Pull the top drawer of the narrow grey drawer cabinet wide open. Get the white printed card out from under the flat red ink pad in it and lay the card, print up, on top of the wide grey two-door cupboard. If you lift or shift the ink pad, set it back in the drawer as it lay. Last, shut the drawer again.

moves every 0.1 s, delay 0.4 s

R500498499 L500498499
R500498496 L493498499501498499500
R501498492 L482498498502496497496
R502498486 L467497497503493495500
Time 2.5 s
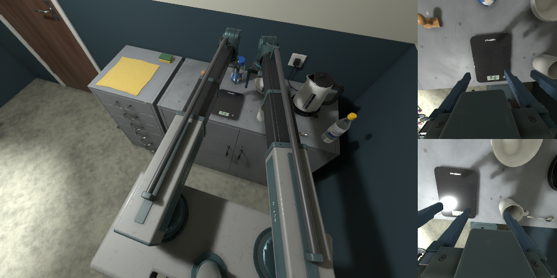C560 R561674426500600500595500468080e559611401 L527674440500600499594500467080e518611417

R503498482 L455497496503490493493
R504498477 L448496497504488492500
R505498473 L446496497504488492500
R506498471 L446495497504488492500
R507498470 L446494497504488492495
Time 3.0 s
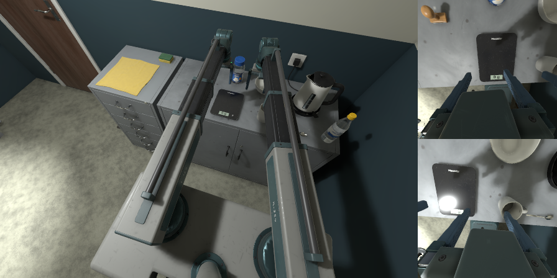C560 R561674423500600500595500468080e560611398 L518674440505600502596496474073e509611415

R507498470 L446494496505488492500
R506498470 L446493496505488492497
R506498470 L446493496504488492500
R506498470 L446492497504488492497
R506498470 L446492497504488492500
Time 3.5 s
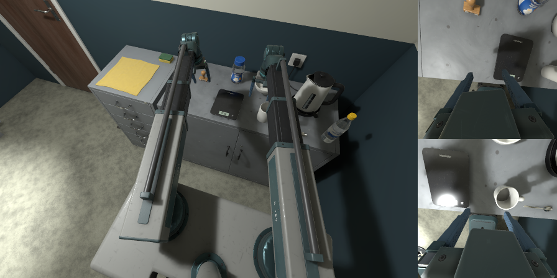C560 R564674411500600500595500468080e562611385 L492673440518598510598483493068e478611408

R506498470 L445491497505487492500
R507498470 L446490496505487492500
R507498470 L446490496504488492495
R506498470 L446490497504488492500
R506499470 L446489497504488492497
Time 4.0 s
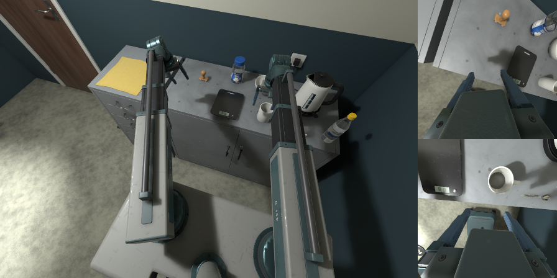C560 R567674396500600500595500468080e564611370 L464670439529593523594468512062e449611399

R507499470 L446489496505487492500
R507499469 L445488496505487492500
R506499469 L446488497504488492500
R506499470 L446488497504488492495
R507499470 L446487497505487492500
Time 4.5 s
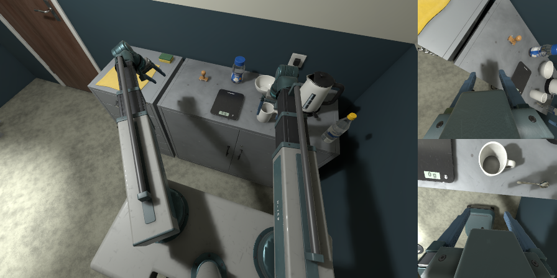C560 R570674379500600500595500468080e567611355 L433665438536585538582452531054e421611391

R507499470 L445486496505487492497
R506499469 L445486496504488492500
R506499470 L445486496504488492497
R506499470 L446486497505487492500
R507499470 L446485497505487492493
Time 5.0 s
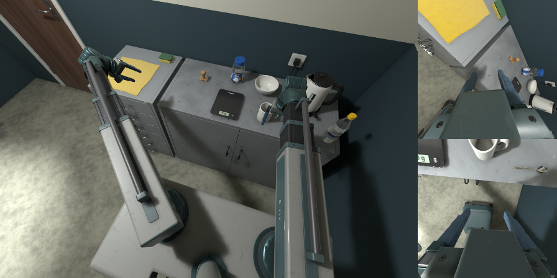C560 R574674364500600500595500468080e569611340 L405659437538576553565438543046e396611383

R507499470 L445485496504487492500
R506499470 L444486496504487491500
R506499472 L445485497505487491500
R506499474 L446485497505488492500
R505499479 L452487497504489493500
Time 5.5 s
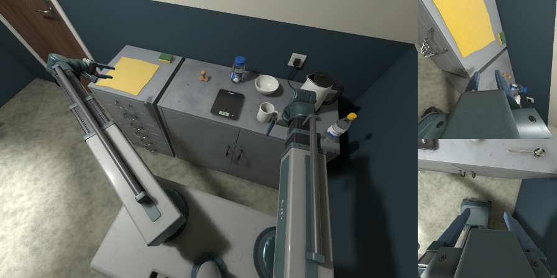C560 R577674349500600500595500468080e571611326 L376653436535566566544426550036e372611376

R504499484 L461490497503491494500
R503500490 L475492498502494496500
hold
L499497499
R501499499
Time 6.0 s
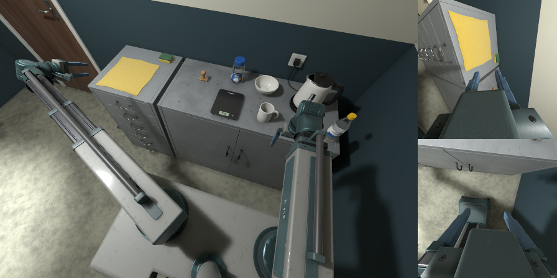C560 R579674336500600500595500468080e572611313 L348647436529556577521417552036e350611370

hold
hold
hold
R501499498
L501498499
hold
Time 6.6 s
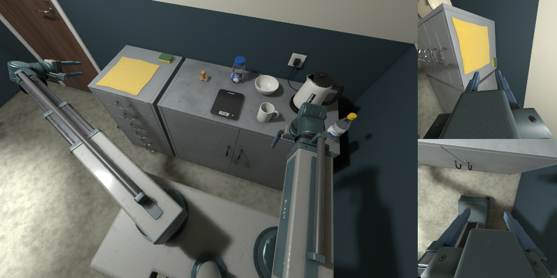C560 R580674335500600500595500468080e572611311 L344646435528555579518416552036e345611369

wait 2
R501501499 L501500499
R501505499e500506500 L501504499e501506500
R501510499e500511500 L501509499e501511500
R501514499e500515500 L501513499e501515499
R501518499e500519500 L501516499e501519499
R501521499e500521500 L501520499e501521500
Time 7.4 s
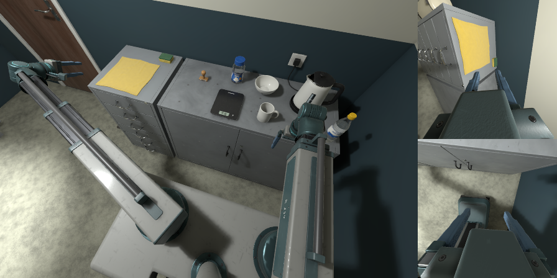C560 R580674334500600500595500468080e572611310 L344646436528555579518416552036e345611369

R501525499e500523500 L500524499e501523500
R501528499e500523500 L500527499e501523502
R501529499e500523500 L501527499e501523501
R501529499e500523500 L501525499e502523501
R500528499e500523500 L501523499e501523499
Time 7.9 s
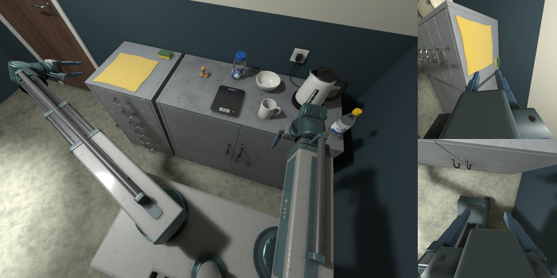C560 R580674334500600500595500468080e572610310 L344646436528555579518416552036e345610369

R500529499e500523500 L501524499e501523500
R501529500e500523500 L501524498e501523500
R501529500e500523500 L501524499e501523500
R501529499e500523500 L500524499e500523500
R500529499e500523499 L500524499e500523500
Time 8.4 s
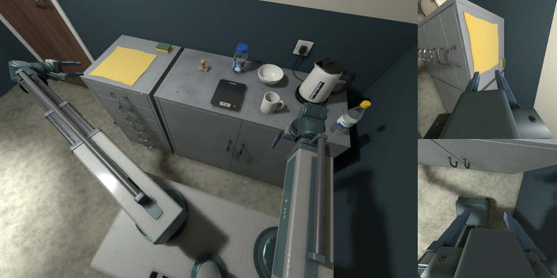C560 R580674334500600500595500468080e572610310 L344647436527556578518417553036e345610369

R501529499e500523500 L500524499e501523500
R501529499e500523500 L501524499e501523500
R501529499e500523500 L501524499e501523500
R500529499e500523500 L501524499e501523500
R500529499e500523500 L501524499e501523500
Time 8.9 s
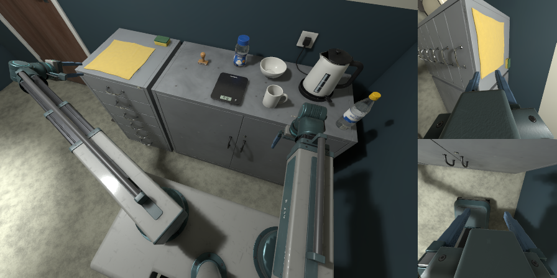C560 R580674334500600500595500468080e572610310 L344647436527556578518417553036e345610369

R501529499e500523500 L501524499e501523500
R501529499e500523500 L501523499e501523500
R501530499e500523500 L500524499e501523500
R500529499e500523500 L500524499e501523500
R500529500e500523500 L500524499e501523500
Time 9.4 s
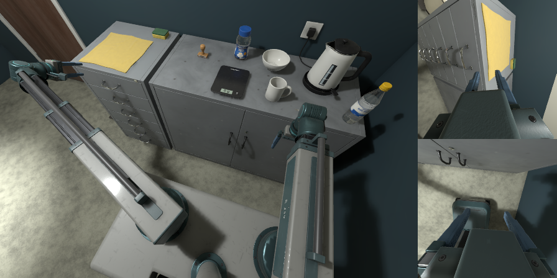C560 R580674334500600500595500468080e572610310 L344647436527556578518417553036e345610369

R501529500e500523500 L501524499e501523500
R501529499e500523500 L501524499e501523500
R501529499e500523500 L501524499e501523500
R500529499e500523500 L501524499e501523500
R500529499e500523500 L501524499e501523500
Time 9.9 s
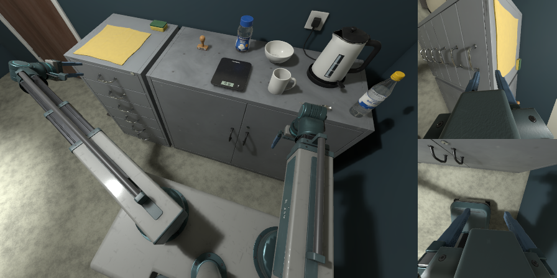C560 R580674334500600500595500468080e572610310 L344647436527556578518417553036e345610369

R500527499e500523500 L500522499e501523499
R501524500e500523500 L500519499e500523498
R501519500e500520500 L500514499e500520498
R501512499e500513500 L501509499e501513499
R500505499e500506499 L501504499e501506499
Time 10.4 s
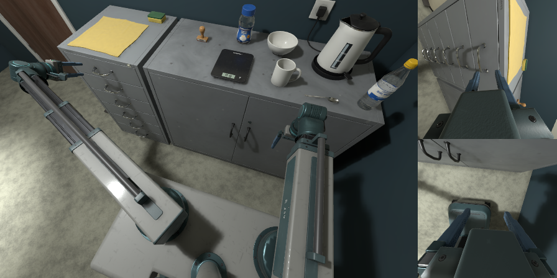C560 R580674334500600500595500468080e572611310 L344647436527556578518417553036e345611369

hold
hold
R501499499
hold
hold
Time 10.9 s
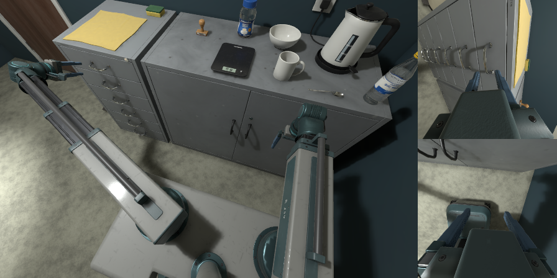C560 R580674334500600500595500468080e572611310 L344646435528555579518416552036e345611369

L503503509498500501500
L507510519494500503500
L510517530490500504500
L511522533487499505500
L509525529485499506500
L507525521484500506500
L505520513486500504500
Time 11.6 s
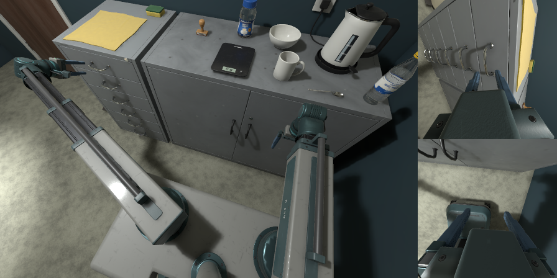C560 R580674334500600500595500468080e572611310 L346649441526560576520420556036e346611374

L504514509489500503500
L503508505493500503500
L502505504495500502500
L501502502
hold
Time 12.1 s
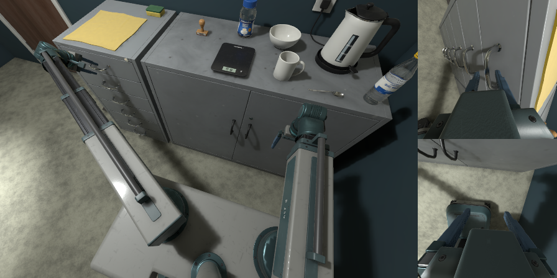C560 R580674334500600500595500468080e572611310 L349660453520578559525437574036e353611396

L501498499
L501498499500500500464
hold
hold
hold
hold
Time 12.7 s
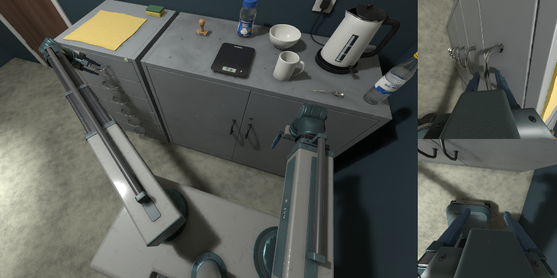C560 R580674334500600500595500468080e572611310 L350664455518583552527445579036e354611401

hold
hold
hold
hold
hold
L498497490
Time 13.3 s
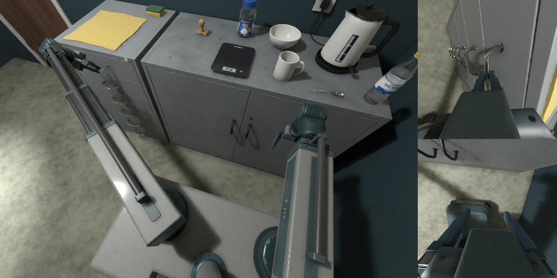C560 R580674334500600500595500468080e572611310 L350664455518583552527445579012e354611402

L494497480
L489498464
L485498453
L483498444
L482498442
L481498440
L481498440
L482498440
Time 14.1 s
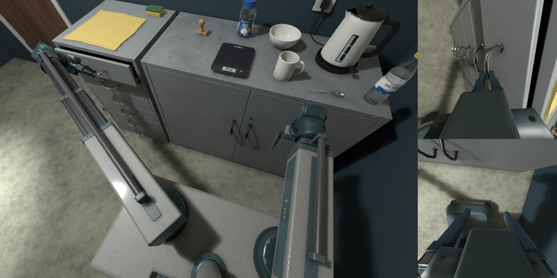C560 R580674334500600500595500468080e572611310 L346664444518583553527444579012e351611391

L482498441
L482498442
L483498442
L483498442
L483498442
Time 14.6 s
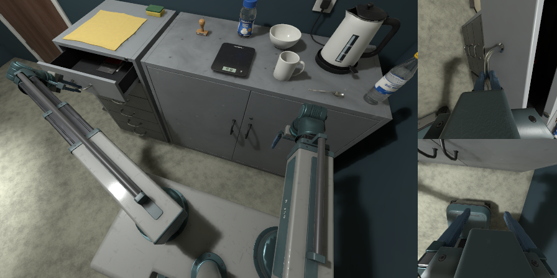C560 R580674334500600500595500468080e572611310 L336664415518583553527444579012e344611365

L483498442
L483498443
L484498445
L486498450
L489498459
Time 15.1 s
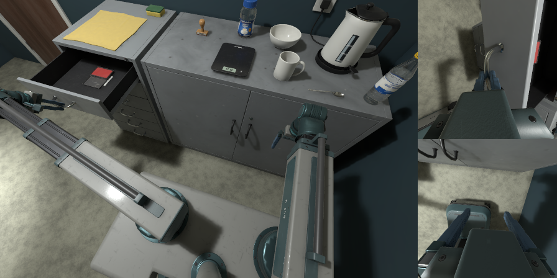C560 R580674334500600500595500468080e573611310 L327664386518583553527444579012e337611340

L493498470
L497498483
hold
hold
hold
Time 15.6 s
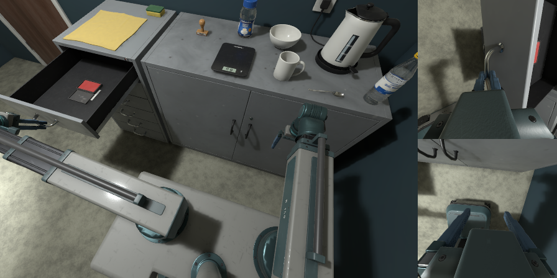C560 R580674334500600500595500468080e573611310 L318664361518583553527444579012e330611318

L503498499500501500524
hold
hold
hold
hold
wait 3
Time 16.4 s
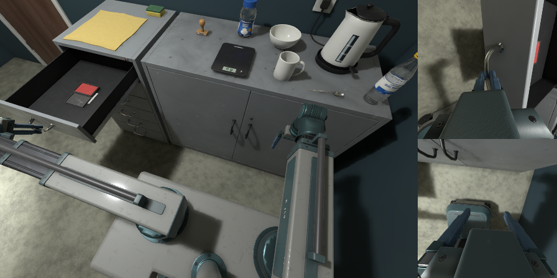C560 R580674334500600500595500468080e573611310 L317664357518583553527444579016e329611315

L499496498502500500500
L498491494506500498500
L497483488511500496500
L496476484516500495500
L496470486518500494500
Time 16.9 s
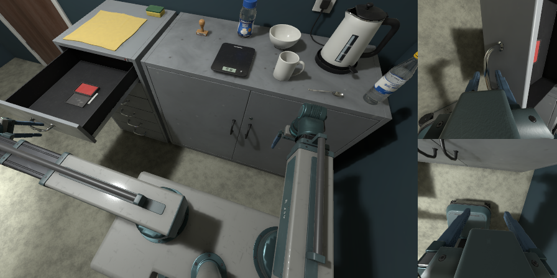C560 R580674334500600500595500468080e572611311 L317663357518583553527444578036e329611315

L499467494519500494500
L501464503519500494500
L504462509520500494500
L507462517519500494500
L510463528517500494500
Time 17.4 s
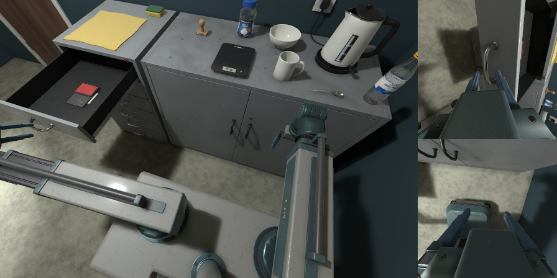C560 R580674334500600500595500468080e572611311 L315656352523572566524430568036e324611302

L513469540514499496500
L515479548510499498500
L516495552503498503500
L513512552496496508500
L511522550491494512500
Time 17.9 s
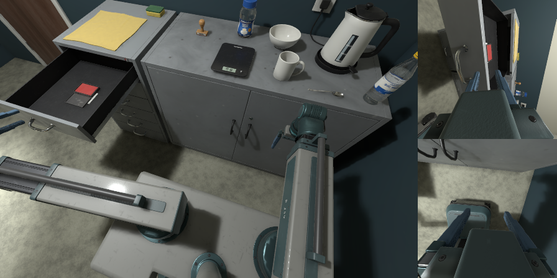C560 R580674334500600500595500468080e572611311 L317637359530541586514409538036e323611298

L510526549489493513500
L510526549488493514500
L510524549488493514500
L509522549488493514500
L509520550488493514500
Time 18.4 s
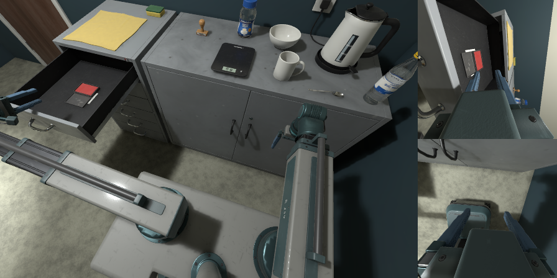C560 R580674334500600500595500468080e572611311 L324638385522542588519409538036e333611319

L510519545487493514505
L511518535486493514500
L511517523486493512513
L511516511485494511500
L511515504484494511522
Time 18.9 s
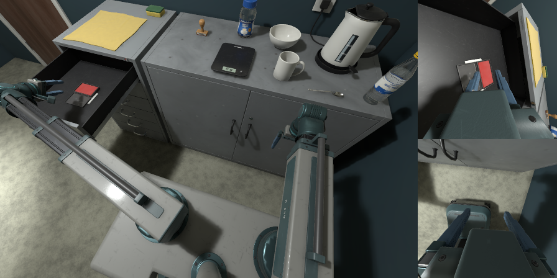C560 R580674334500600500595500468080e572611310 L328649408501561580532424557036e350611347

L512513502484494511500
L512510502484494510508
L511507502484495510500
L511505502483495510509
L511502502483494510500
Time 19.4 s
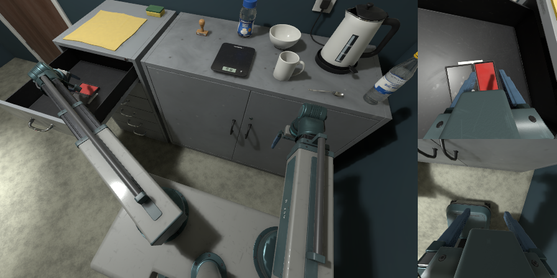C560 R580674334500600500595500468080e572611310 L334660422476578558539453579058e367611367

L510499501485494509505
L508497501488496508500
L505496500492497505500
hold
L501498499499500501500
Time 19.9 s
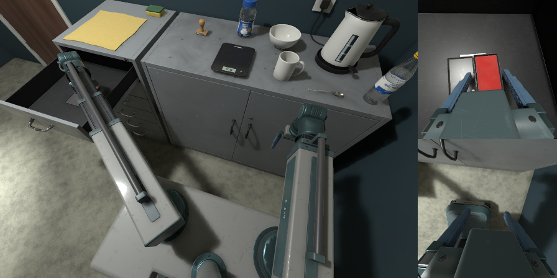C560 R580674334500600500595500468080e572611310 L340664423456584531536486592075e382611383

hold
hold
hold
hold
hold
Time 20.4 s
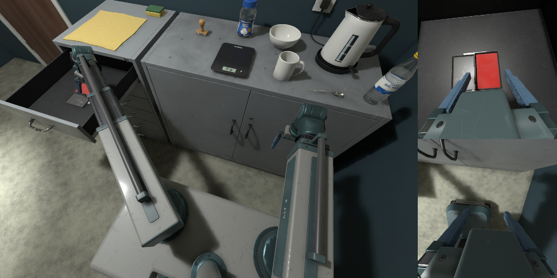C560 R580674334500600500595500468080e572611310 L342664424448584518533500595080e388611390

hold
L499502499499500497500
L497506499498500494500
L494510501497500490500
L493511501497500488500
L493509501497500490500
L496506501497500492500
L497504501498500494500
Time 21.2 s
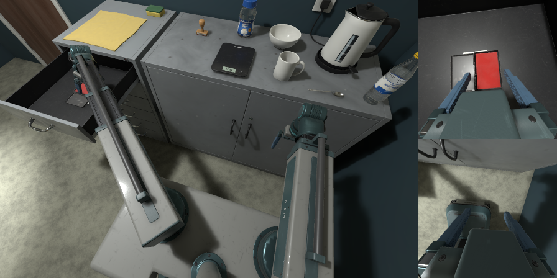C560 R580674334500600500595500468080e572611310 L342666424453587516533500594080e385611391

L498502500499500496500
hold
hold
L501499499500500500500
L500499499500500500497
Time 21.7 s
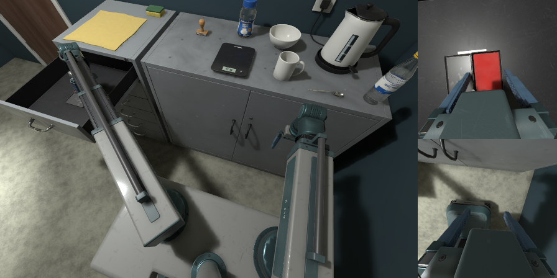C560 R580674334500600500595500468080e572611310 L339670425466593512533500594080e374611396

hold
hold
L501498500
L501498500500500500497
hold
L500498499500500500497
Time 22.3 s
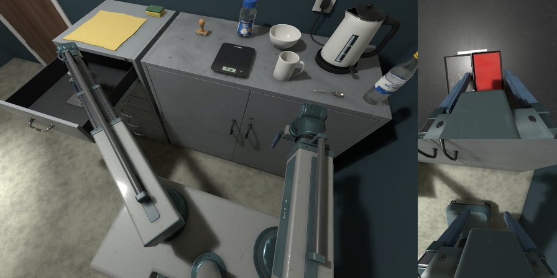C560 R580674334500600500595500468080e572611310 L339670425468594511533500594080e373611396

hold
L500498499500500500497
hold
hold
hold
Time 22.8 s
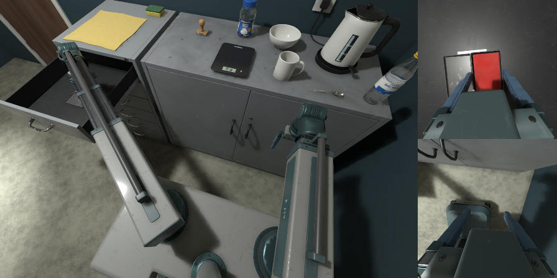C560 R580674334500600500595500468080e572611310 L339670425468594511533500594072e373611397

hold
hold
R500496499e500497500 L501495499e501497500
R500492499e500493500 L501491499e501493500
R501491499e500492500 L501489499e501492500
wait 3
R500499500
hold
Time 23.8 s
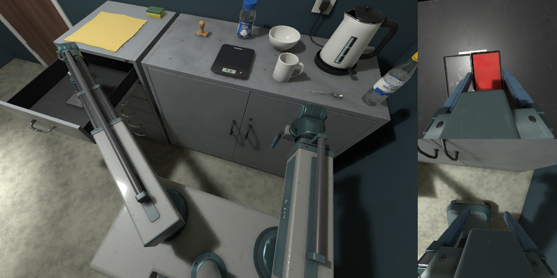C560 R580674334500600500595500468080e572611310 L339670425468594511533500594072e373611397

R500499499 L497498500500500500492
L488498503
L477498507
L465498511
L456498514
L452498515
L454497515
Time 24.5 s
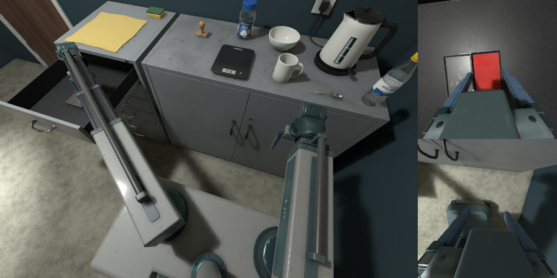C560 R580674334500600500595500468080e572611310 L337670425468594511533500594072e371611397

L462497511
L474497508
L487497503
hold
L501497499
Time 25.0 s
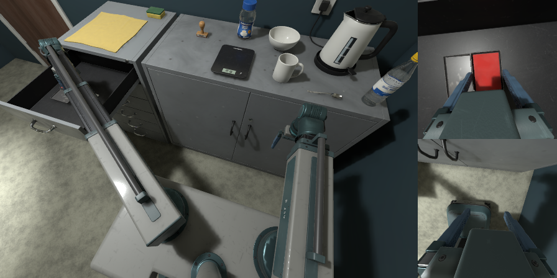C560 R580674334500600500595500468080e572611310 L318671432468594511533500594072e351611406

hold
hold
hold
hold
hold
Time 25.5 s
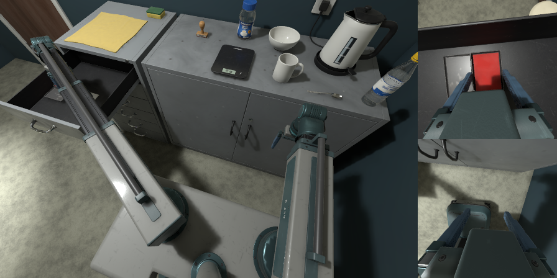C560 R580674334500600500595500468080e572611310 L308670435468594511533500594072e344611408

R501500499 L501498500
R501504499e500505500 L501502500e501505500
R501508499e500509500 L501506499e501509500
R500509499e500510500 L501507499e501510499
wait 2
R501499500 L500498499
R501499500
hold
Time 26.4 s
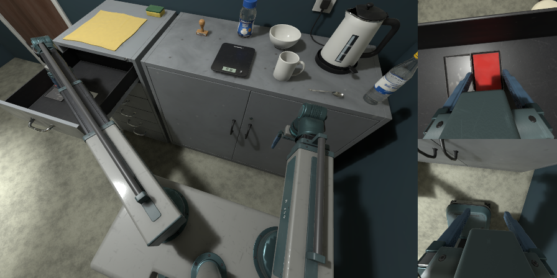C560 R580674334500600500595500468080e572611310 L308671436468594511533500594072e344611408

L500498499500500500490
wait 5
L501498499500500500510
L501498499500500500504
hold
hold
hold
hold
L501497499501500501500
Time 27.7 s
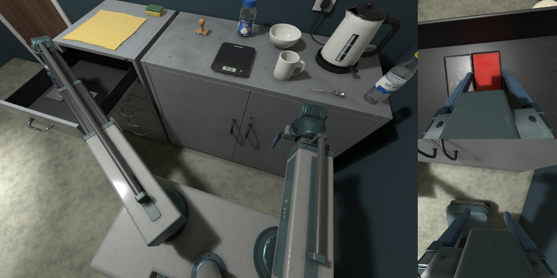C560 R580674334500600500595500468080e572611310 L308670436468594511533500594072e344611408

L505494498502500504500
L511491495503500508500
L519487490503500511500
L527487484503500511504
L536491477
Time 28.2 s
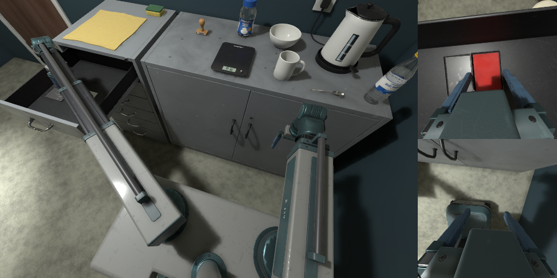C560 R580674334500600500595500468080e572611310 L309670435467594512533500594076e344611408

L541496472501500501500
L542501469499500497500
L540505471498500494500
L533506476498500493500
L524505483498500494500
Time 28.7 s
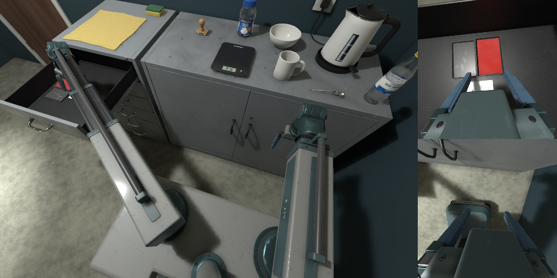C560 R580674334500600500595500468080e572611310 L321666428454587516533500594076e363611399

L513502491499500496500
hold
hold
hold
hold
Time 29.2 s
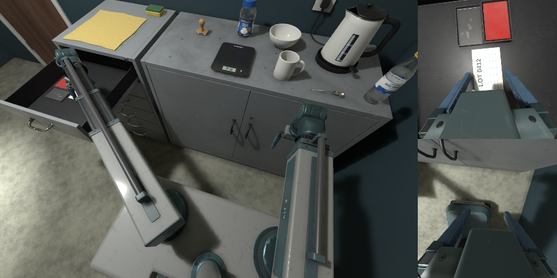C560 R580674334500600500595500468080e572611310 L338669416462592513533500594080e376611387

hold
hold
L500498499
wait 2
L499501499499500497500
L497504500497500493500
L495507501496499489500
L495507502495499487500
L495505501496500488500
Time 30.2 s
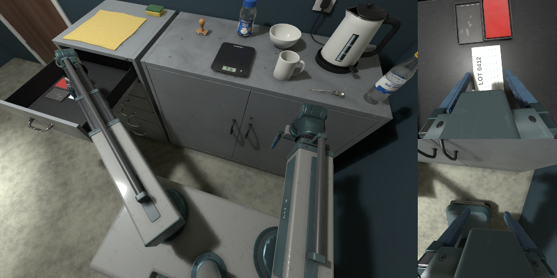C560 R580674334500600500595500468080e572611310 L338669416463592513533500594080e376611386

L497503501497500491500
L498501500498500494500
L499500500498500495500
hold
hold
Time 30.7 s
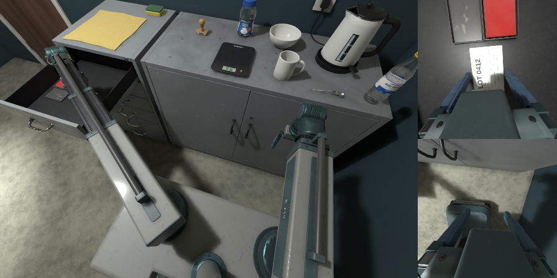C560 R580674334500600500595500468080e572611310 L336673416480598507533500595080e364611392

hold
hold
hold
hold
hold
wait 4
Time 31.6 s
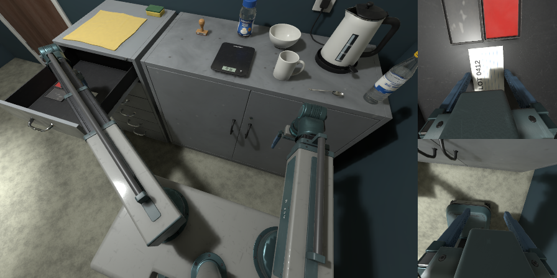C560 R580674335500600500595500468080e572611311 L335673417488599504533500594079e358611394

hold
hold
L499499500
hold
R500498500
hold
hold
L499498500500500502500
hold
hold
R500499499 L499498500
hold
hold
L500498500500500501496
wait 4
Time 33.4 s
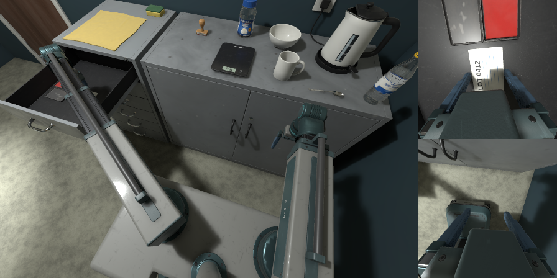C560 R580674334500600500595500468080e572611310 L335673417486599505533500594080e359611394

hold
R500498499 L500497499
R500494499e500495500 L500493499e500495500
R501487500e500488500 L500486499e500488500
R501480500e500481500 L501479499e501481500
R501474499e500478500 L501473499e501478499
R500470499e500477499 L501469499e503477499
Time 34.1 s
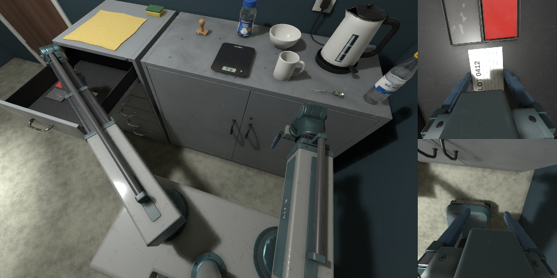C560 R580674334500600500595500468080e572611310 L335673417486599505533500594076e359611394

R500470499e500477500 L500469499e502477499
R500470499e500477500 L500469499e501477500
R501469499e500477500 L500468499e501477500
R501470499e500477500 L501469499e501477500
R501469499e500477500 L501468500e501477500
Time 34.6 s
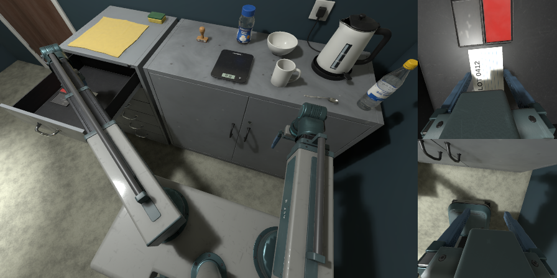C560 R580674334500600500595500468080e572612310 L335673417485599505533501594076e360612394

R500470499e500477500 L501469500e500477500
R500470499e500477500 L500469499e500477500
R501469499e500477500 L501469499e501477499
R501470499e500477500 L501469499e501477499
R501470500e500477500 L501469499e501477500
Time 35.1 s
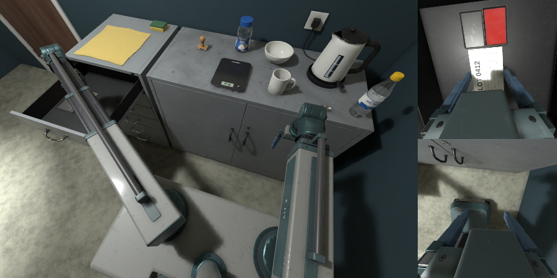C560 R580674334500600500595500468080e572611310 L335673417485599505533501594076e360611394

R500472500e500477500 L500471499e499477500
R500477499e500478500 L500476499e498478500
R500484499e500485499 L500484499e498485500
hold
R501499499 L501498499
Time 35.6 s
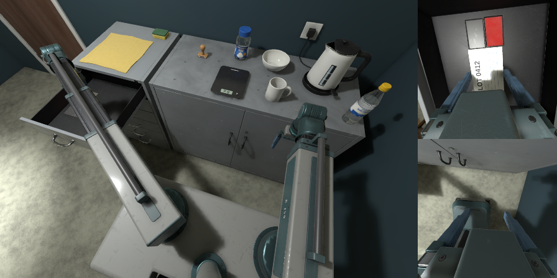C560 R580674334500600500595500468080e572611310 L335673417485599505533501594076e360611394

hold
hold
hold
L510498502
L522498505
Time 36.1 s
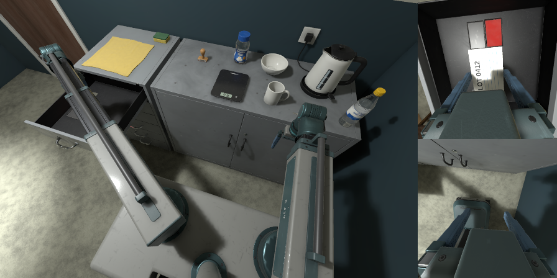C560 R580674334500600500595500468080e572611310 L335673417486599504533501594076e359611394

L536498509
L546498512
L552498514
L555498514
L556498515
L556498515
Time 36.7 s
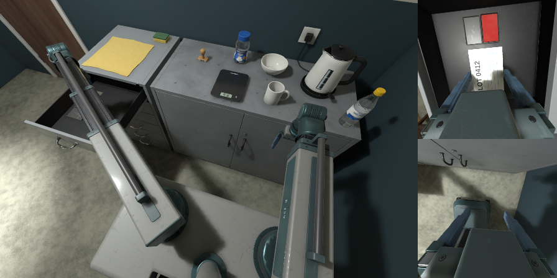C560 R580674334500600500595500468080e572611310 L343673419486599504533501594076e367611395

L555498515
L555498514
L556498514
L556498515
L556498515
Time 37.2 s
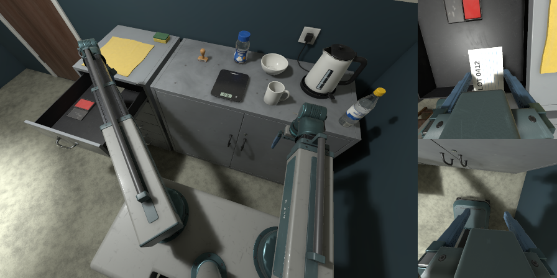C560 R580674334500600500595500468080e572611310 L371673427485599504533501594076e392611401

L555498515
L555498515
L555498515
L556498515
L556498514
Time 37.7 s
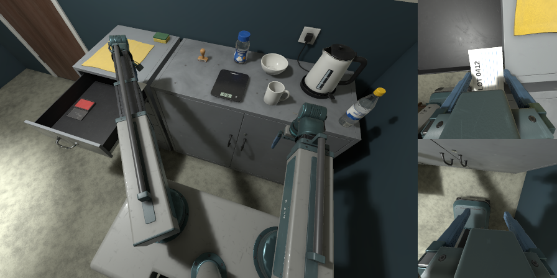C560 R580674334500600500595500468080e572611310 L400673434485599504533501594076e417611407

L556498514501500499500
L555498515
L553498515
L550498513
L542498510
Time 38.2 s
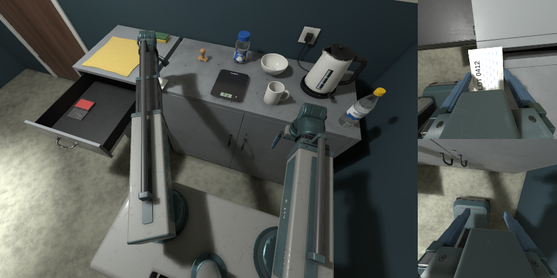C560 R580674334500600500595500468080e572611310 L429673442485599504533501594076e441611414

L531498507
L516498504
L505498501
hold
hold
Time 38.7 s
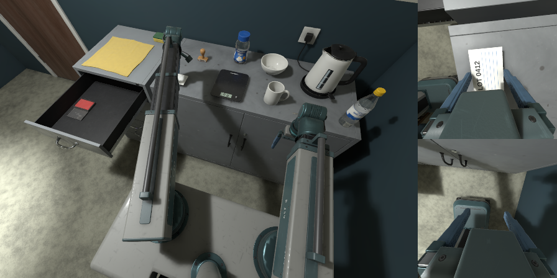C560 R580674334500600500595500468080e572611310 L453673448485599505533500594076e464611420

R500501499 L500500499
R500506499e500508500 L500506499e500508501
R500512499e500513500 L500511499e501513501
R500513500e500514501 L500512499e501514501
R500507499e500508500 L500507499e501508501
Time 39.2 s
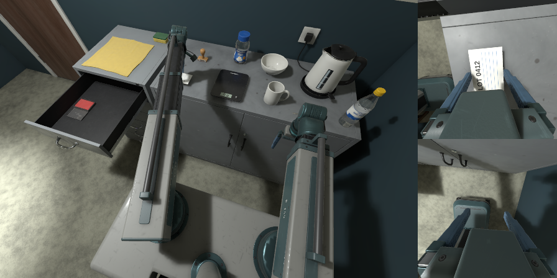C560 R580674334500600500595500468080e572611310 L459673450486599505533500594076e467611422

R500501499
hold
hold
L500498499
L500498499500500500504
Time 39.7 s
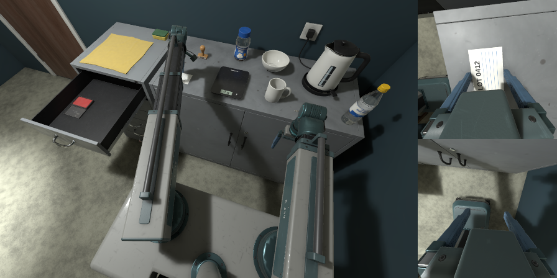C560 R580674334500600500595500468080e572611310 L459673450486599505533500594076e467611421

hold
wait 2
L500498499500500501500
L499497500501500504500
L498495500503500508500
L496491500505500513500
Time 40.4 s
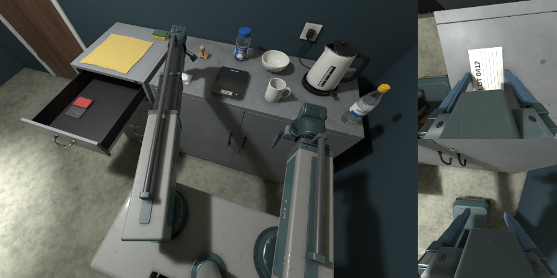C560 R580674334500600500595500468080e572611310 L459673450486599505533500594080e467611422

L494487500506500516500
L484485499506500517500
L470485497505500515500
L456487494504500511500
L446490492502500507500
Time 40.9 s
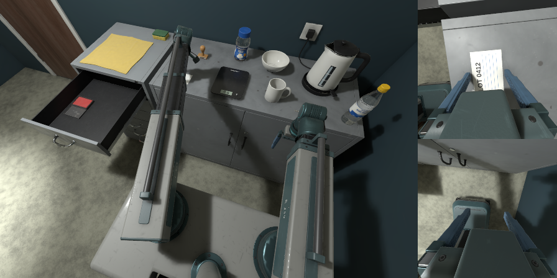C560 R580674334500600500595500468080e572611310 L458672450475597508533500594080e472611420

L442492491502500505500
L441493491502500505500
L442493490501500504500
L442493491501500504500
L442494491501500503500
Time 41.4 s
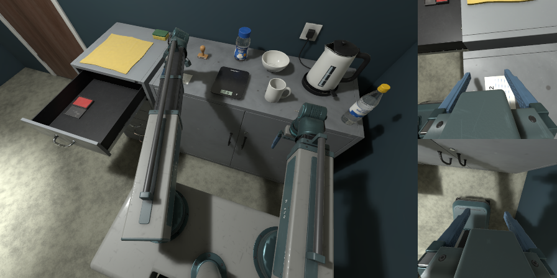C560 R580674334500600500595500468080e572611310 L438666448454587516533500594080e468611414

L442496492
L442497492
L443498492
L443498492
L443498492
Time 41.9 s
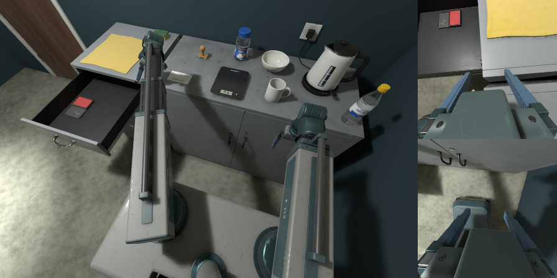C560 R580674334500600500595500468080e572611310 L408664445448584518533500594080e446611409

L443497492
L443497492
L443497493
L443498493
L443498492
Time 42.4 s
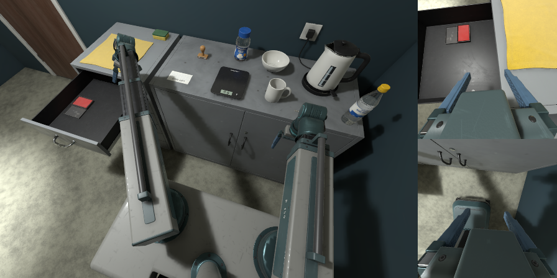C560 R580674334500600500595500468080e572611310 L378664442449584518533500594080e420611406

L443498492
L443497492
L443497492
L444497492
L445497493
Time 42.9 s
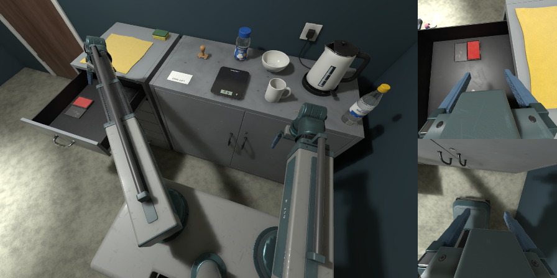C560 R580674334500600500595500468080e572611310 L348664439449584518533500594080e394611405

L452497493
L463497495
L479497496
hold
hold
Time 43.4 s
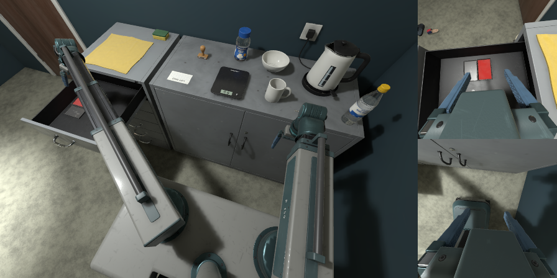C560 R580674334500600500595500468080e572611310 L319664436449584518533500594080e367611403

hold
hold
R500502499e500503500 L501501499e501503501
R500508499e500509500 L501507499e500509501
R501515499e500516500 L500514499e500516501
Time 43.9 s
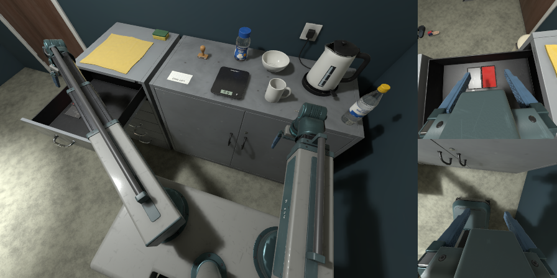C560 R580674334500600500595500468080e572611310 L311664435448584518533500594080e358611403

R501522499e500520500 L500520499e499520501
R501527499e500523500 L500526499e497523502
R500529499e500523500 L501527499e497523502
R500529499e500523500 L501526499e498523502
R501529499e500523500 L501525499e499523501
R501528499e500523500 L500524499e500523501
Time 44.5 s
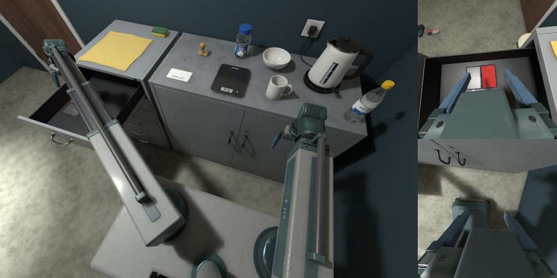C560 R580674334500600500595500468080e572611310 L311664435449584518533500594080e358611403

R501528499e500523500 L500524499e500523501
R500528499e500523500 L500524499e500523501
R500528499e500523500 L501524499e500523501
R501528499e500523500 L501525499e500523501
R501527499e500523500 L501523499e500523501
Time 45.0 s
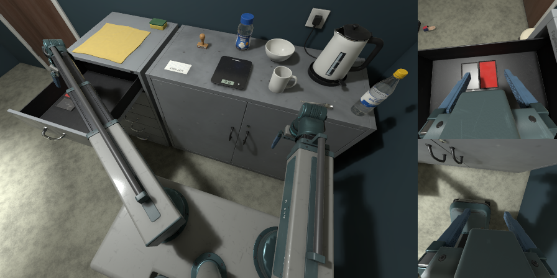C560 R580674334500600500595500468080e572611310 L311665435450585518533500594080e357611403

R501523500e500523500 L500520499e503523500
R500516500e500517500 L500513499e503517500
R500507499e500508500 Le502508501
Re500501500 L501498499
hold
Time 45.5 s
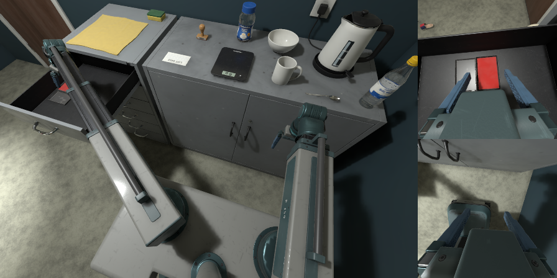C560 R580674334500600500595500468080e572611310 L311665435450585518533500594080e357611403

hold
hold
L499502500499500497500
L498506500497500493500
L495511501496500489500
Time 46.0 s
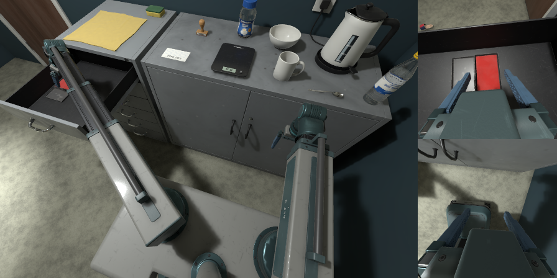C560 R580674334500600500595500468080e572611310 L311664435448584518533500594080e358611403

L495512501496500487500
L496510501496500488500
L498506500497500490500
L498503499498500493500
L498501499498500495500
L500500500
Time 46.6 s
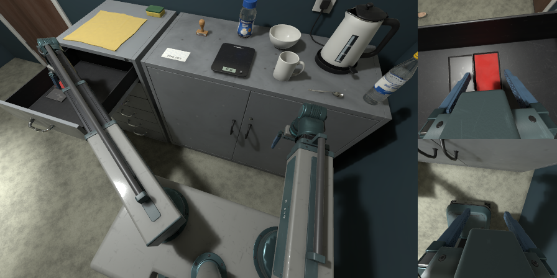C560 R580674334500600500595500468080e572611310 L309668435460591514533500594080e349611407

hold
hold
L501498499500500500497
hold
hold
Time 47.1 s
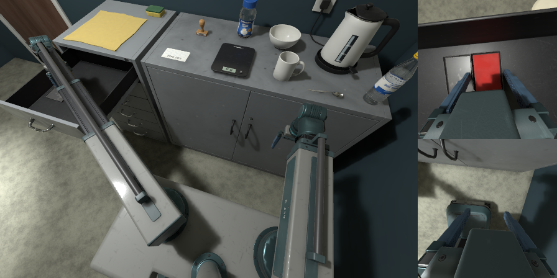C560 R580674334500600500595500468080e572611310 L308671436471595510533500594080e342611410

hold
L500498499501500500497
hold
L500498499500500500497
hold
L501498499500500501497
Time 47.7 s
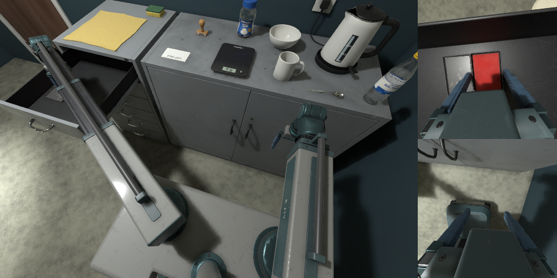C560 R580674334500600500595500468080e572611310 L308671436472595509533501594077e342611410

hold
hold
L500498499500500500500
hold
hold
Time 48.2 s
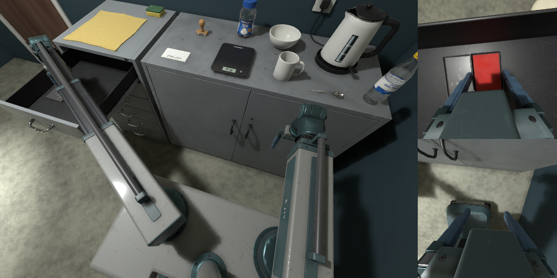C560 R580674334500600500595500468080e572611310 L308671436471595510533500594072e342611410

L504495498501500504500
L509491497503500508500
L519487494504500512500
L527485490505500514500
L539488487503500510500
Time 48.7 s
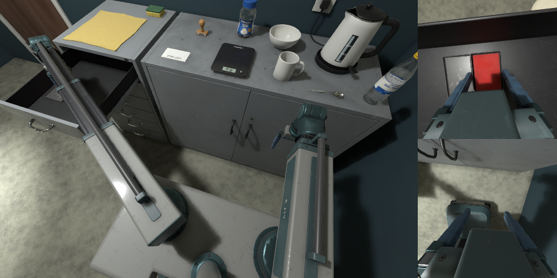C560 R580674334500600500595500468080e572611310 L308671436472595510533500594072e341611410

L547494484501500503500
L548501484499500497500
L544505485498500493500
L531508489497500490500
L519508494496500489500
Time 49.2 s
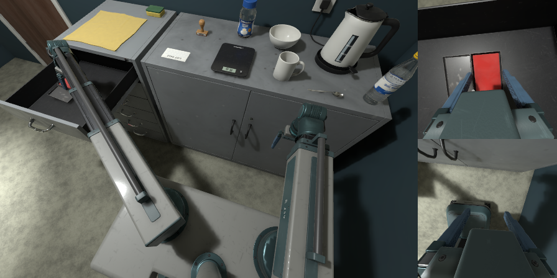C560 R580674334500600500595500468080e572611310 L322667431455588515533500594072e362611402

L508506497497500491500
L505503498498500494500
L503500498499500497500
hold
hold
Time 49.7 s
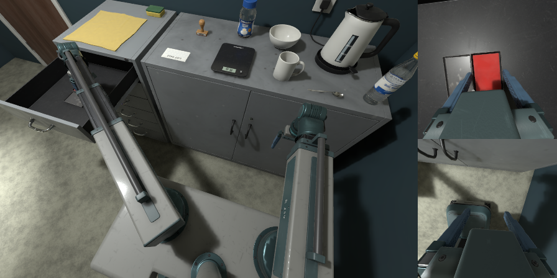C560 R580674334500600500595500468080e572611310 L338670426468594511533500594072e373611397

hold
L500498499500500500508
hold
hold
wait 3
L499497500501500502500
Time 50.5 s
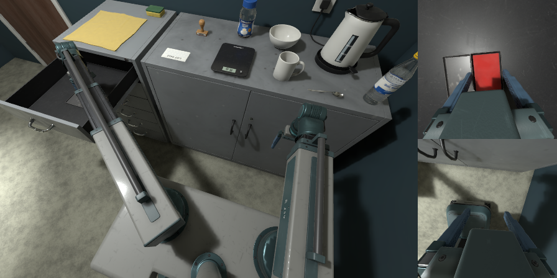C560 R580674334500600500595500468080e572611310 L339671425472595509533500594072e371611398

L497494501502500506500
L495489501504500511500
L492484502505500515500
L491483502508500514494
L491485500511501509500
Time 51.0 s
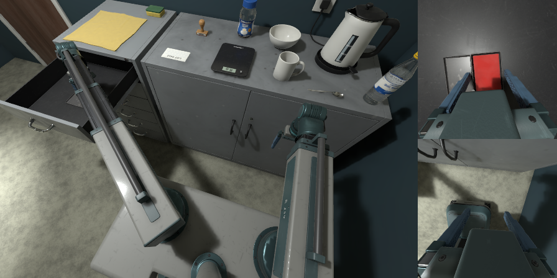C560 R580674334500600500595500468080e572611310 L338671425470595510533500594080e371611398

L492489496514503502486
L495493495516505496500
L497495494516506492482
L497494493516506490500
L497491493516505490492
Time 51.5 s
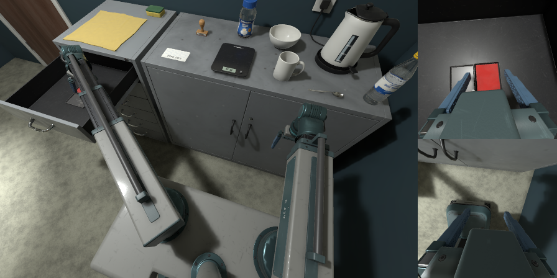C560 R580674334500600500595500468080e572611310 L334665426453585523534494594080e378611392

L497488494516505490500
L497486494516506489487
L496484494516506489500
L496481489516506489500
L496480480515506489500
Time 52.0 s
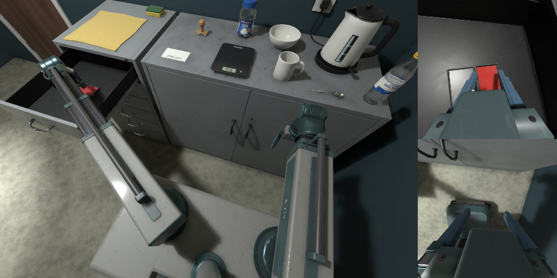C560 R580674334500600500595500468080e572611310 L332662424469581550539462584049e369611374

L495479468514506488500
L493479458513506487500
L492478451513507486500
L492476449512507486500
L492474450512507486500
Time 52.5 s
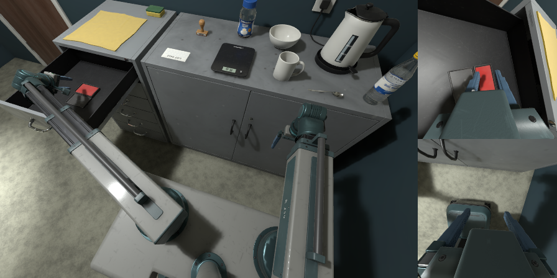C560 R580674334500600500595500468080e572611310 L330654417491568573536434566036e356611357

L492473451512507487500
L492471451512507487500
L493470451512507487500
L491476450508505489500
L488489449503504493500
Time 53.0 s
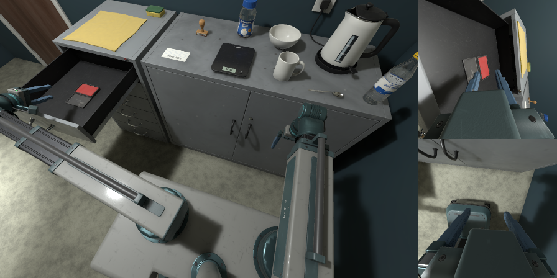C560 R580674334500600500595500468080e572611310 L325642392515549586524414545036e340611329

L487504450496502498500
L487518453490501502500
L489528463486501504500
L492533476483501506500
L496535486481500507500
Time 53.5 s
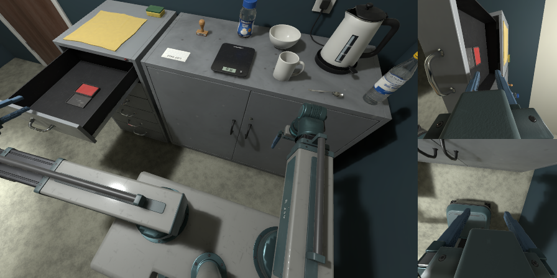C560 R580674334500600500595500468080e572611311 L320633369529534589511406532036e326611305

L498535491481500507500
L500533498481500506500
L503530507481500506500
L505525512483500506500
L505519512486500505500
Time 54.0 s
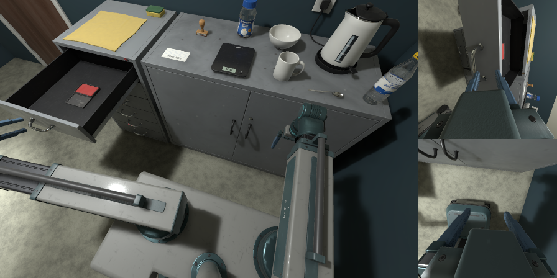C560 R580674334500600500595500468080e572611311 L315647352527556578519417553036e322611297

L504513509490500504500
L502508506493500503500
L502504503496500501500
hold
hold
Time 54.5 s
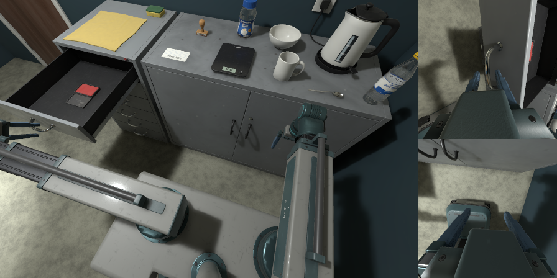C560 R580674334500600500595500468080e572611311 L316661355520580557526439575036e327611311

hold
L501499500500500500464
hold
hold
L500498499
hold
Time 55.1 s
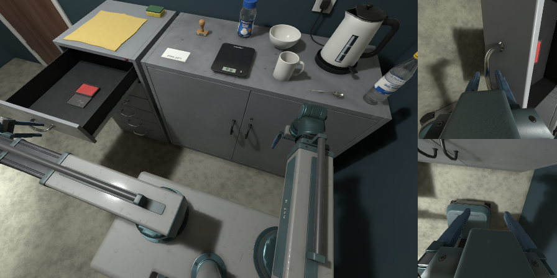C560 R580674334500600500595500468080e572611311 L316664357518584551527446579036e329611316

hold
hold
hold
L502499504
L505499512
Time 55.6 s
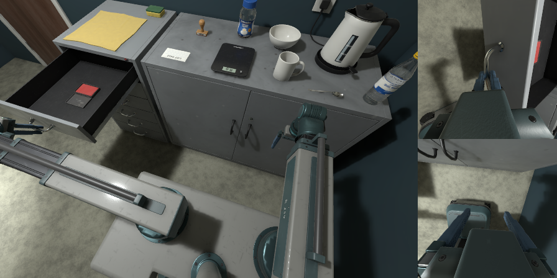C560 R580674334500600500595500468080e572611311 L316664357518584551527446579012e328611316

L509499526
L513499538
L516499547
L518499552
L519498556501501501500
L520498557
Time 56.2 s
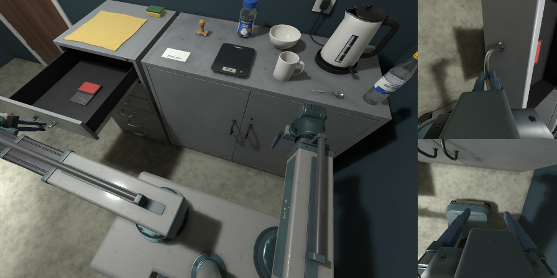C560 R580674335500600500595500468080e572611311 L318664364518584551527446580012e330611320

L519498557
L519498556
L519498556
L519498556
L518498555
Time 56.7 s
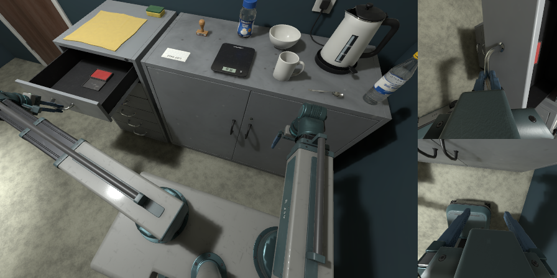C560 R580674334500600500595500468080e572611311 L328664390518584551526446580012e337611341

L518498554
L518498554
L518498555
L518498554
L517498551501501501500
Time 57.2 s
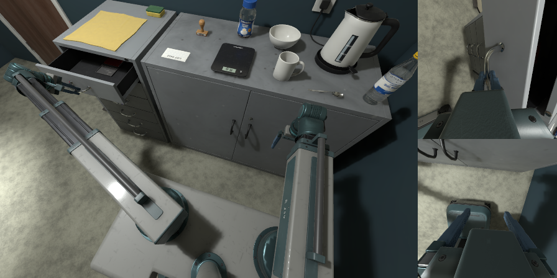C560 R580674334500600500595500468080e572611311 L336664415518584551526446580012e344611366

L514498544
L511498535
L508498525
L506498518
L503498510
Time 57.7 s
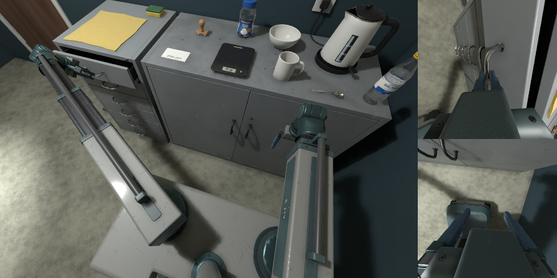C560 R580674334500600500595500468080e572611310 L347664445517584551526446580012e352611391

L501498504
hold
L500498503
hold
L500498503501501501524
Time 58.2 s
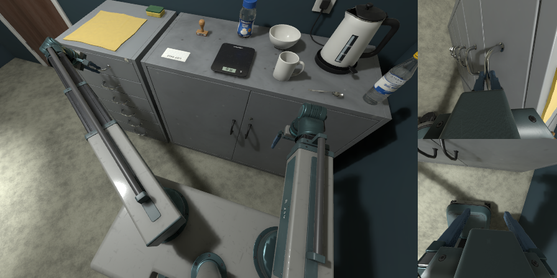C560 R580674334500600500595500468080e572611311 L350664455517584551526446580012e355611402

hold
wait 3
L501498498
L500495496502500499500
L499491493505500498500
L496485488510500497500
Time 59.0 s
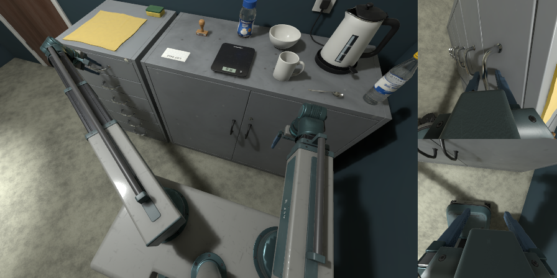C560 R580674334500600500595500468080e572611310 L350664456517584552527446579036e355611403

L495479483514500496500
L494474478516500495505
L493470475517500494500
L491471469516500495530
L488475461513500496500
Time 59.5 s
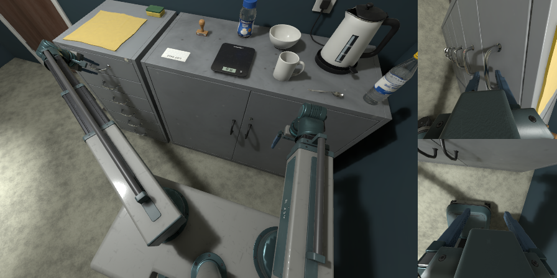C560 R580674334500600500595500468080e572611310 L349660453520578559526438574036e353611398

L488480460510500497540
L489484467507500497500
L494489478505500498500
L497494490
hold
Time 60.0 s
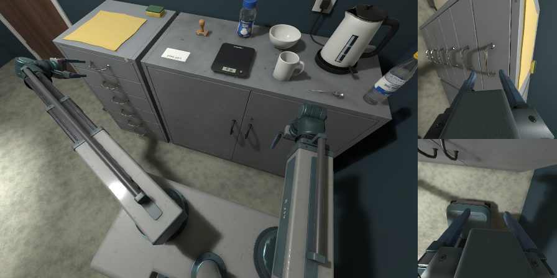C560 R580674334500600500595500468080e572611310 L344648437526558577519419555062e347611374

hold
hold
hold
hold
hold
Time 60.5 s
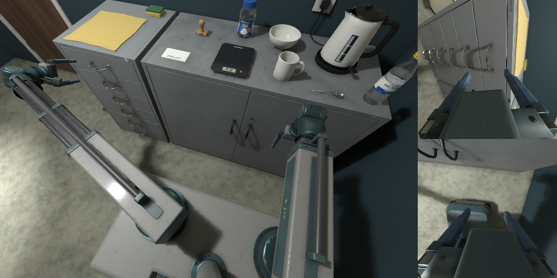C560 R580674334500600500595500468080e572611310 L341645429527553580517415550080e344611363

hold
hold
hold
hold
hold
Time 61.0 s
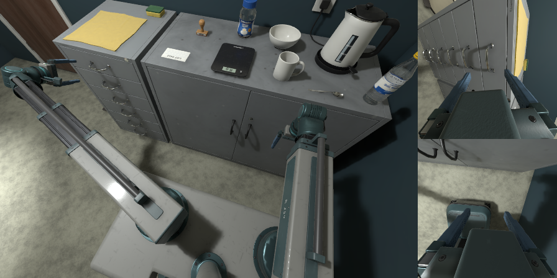C560 R580674334500600500595500468080e572611310 L341645430527553580517415550080e344611363

hold
hold
hold
hold
hold
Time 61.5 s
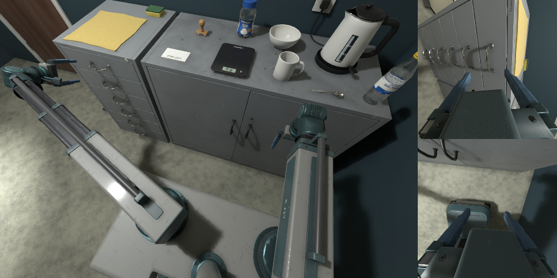C560 R580674334500600500595500468080e572611310 L341645430527553580517415550080e344611363

done
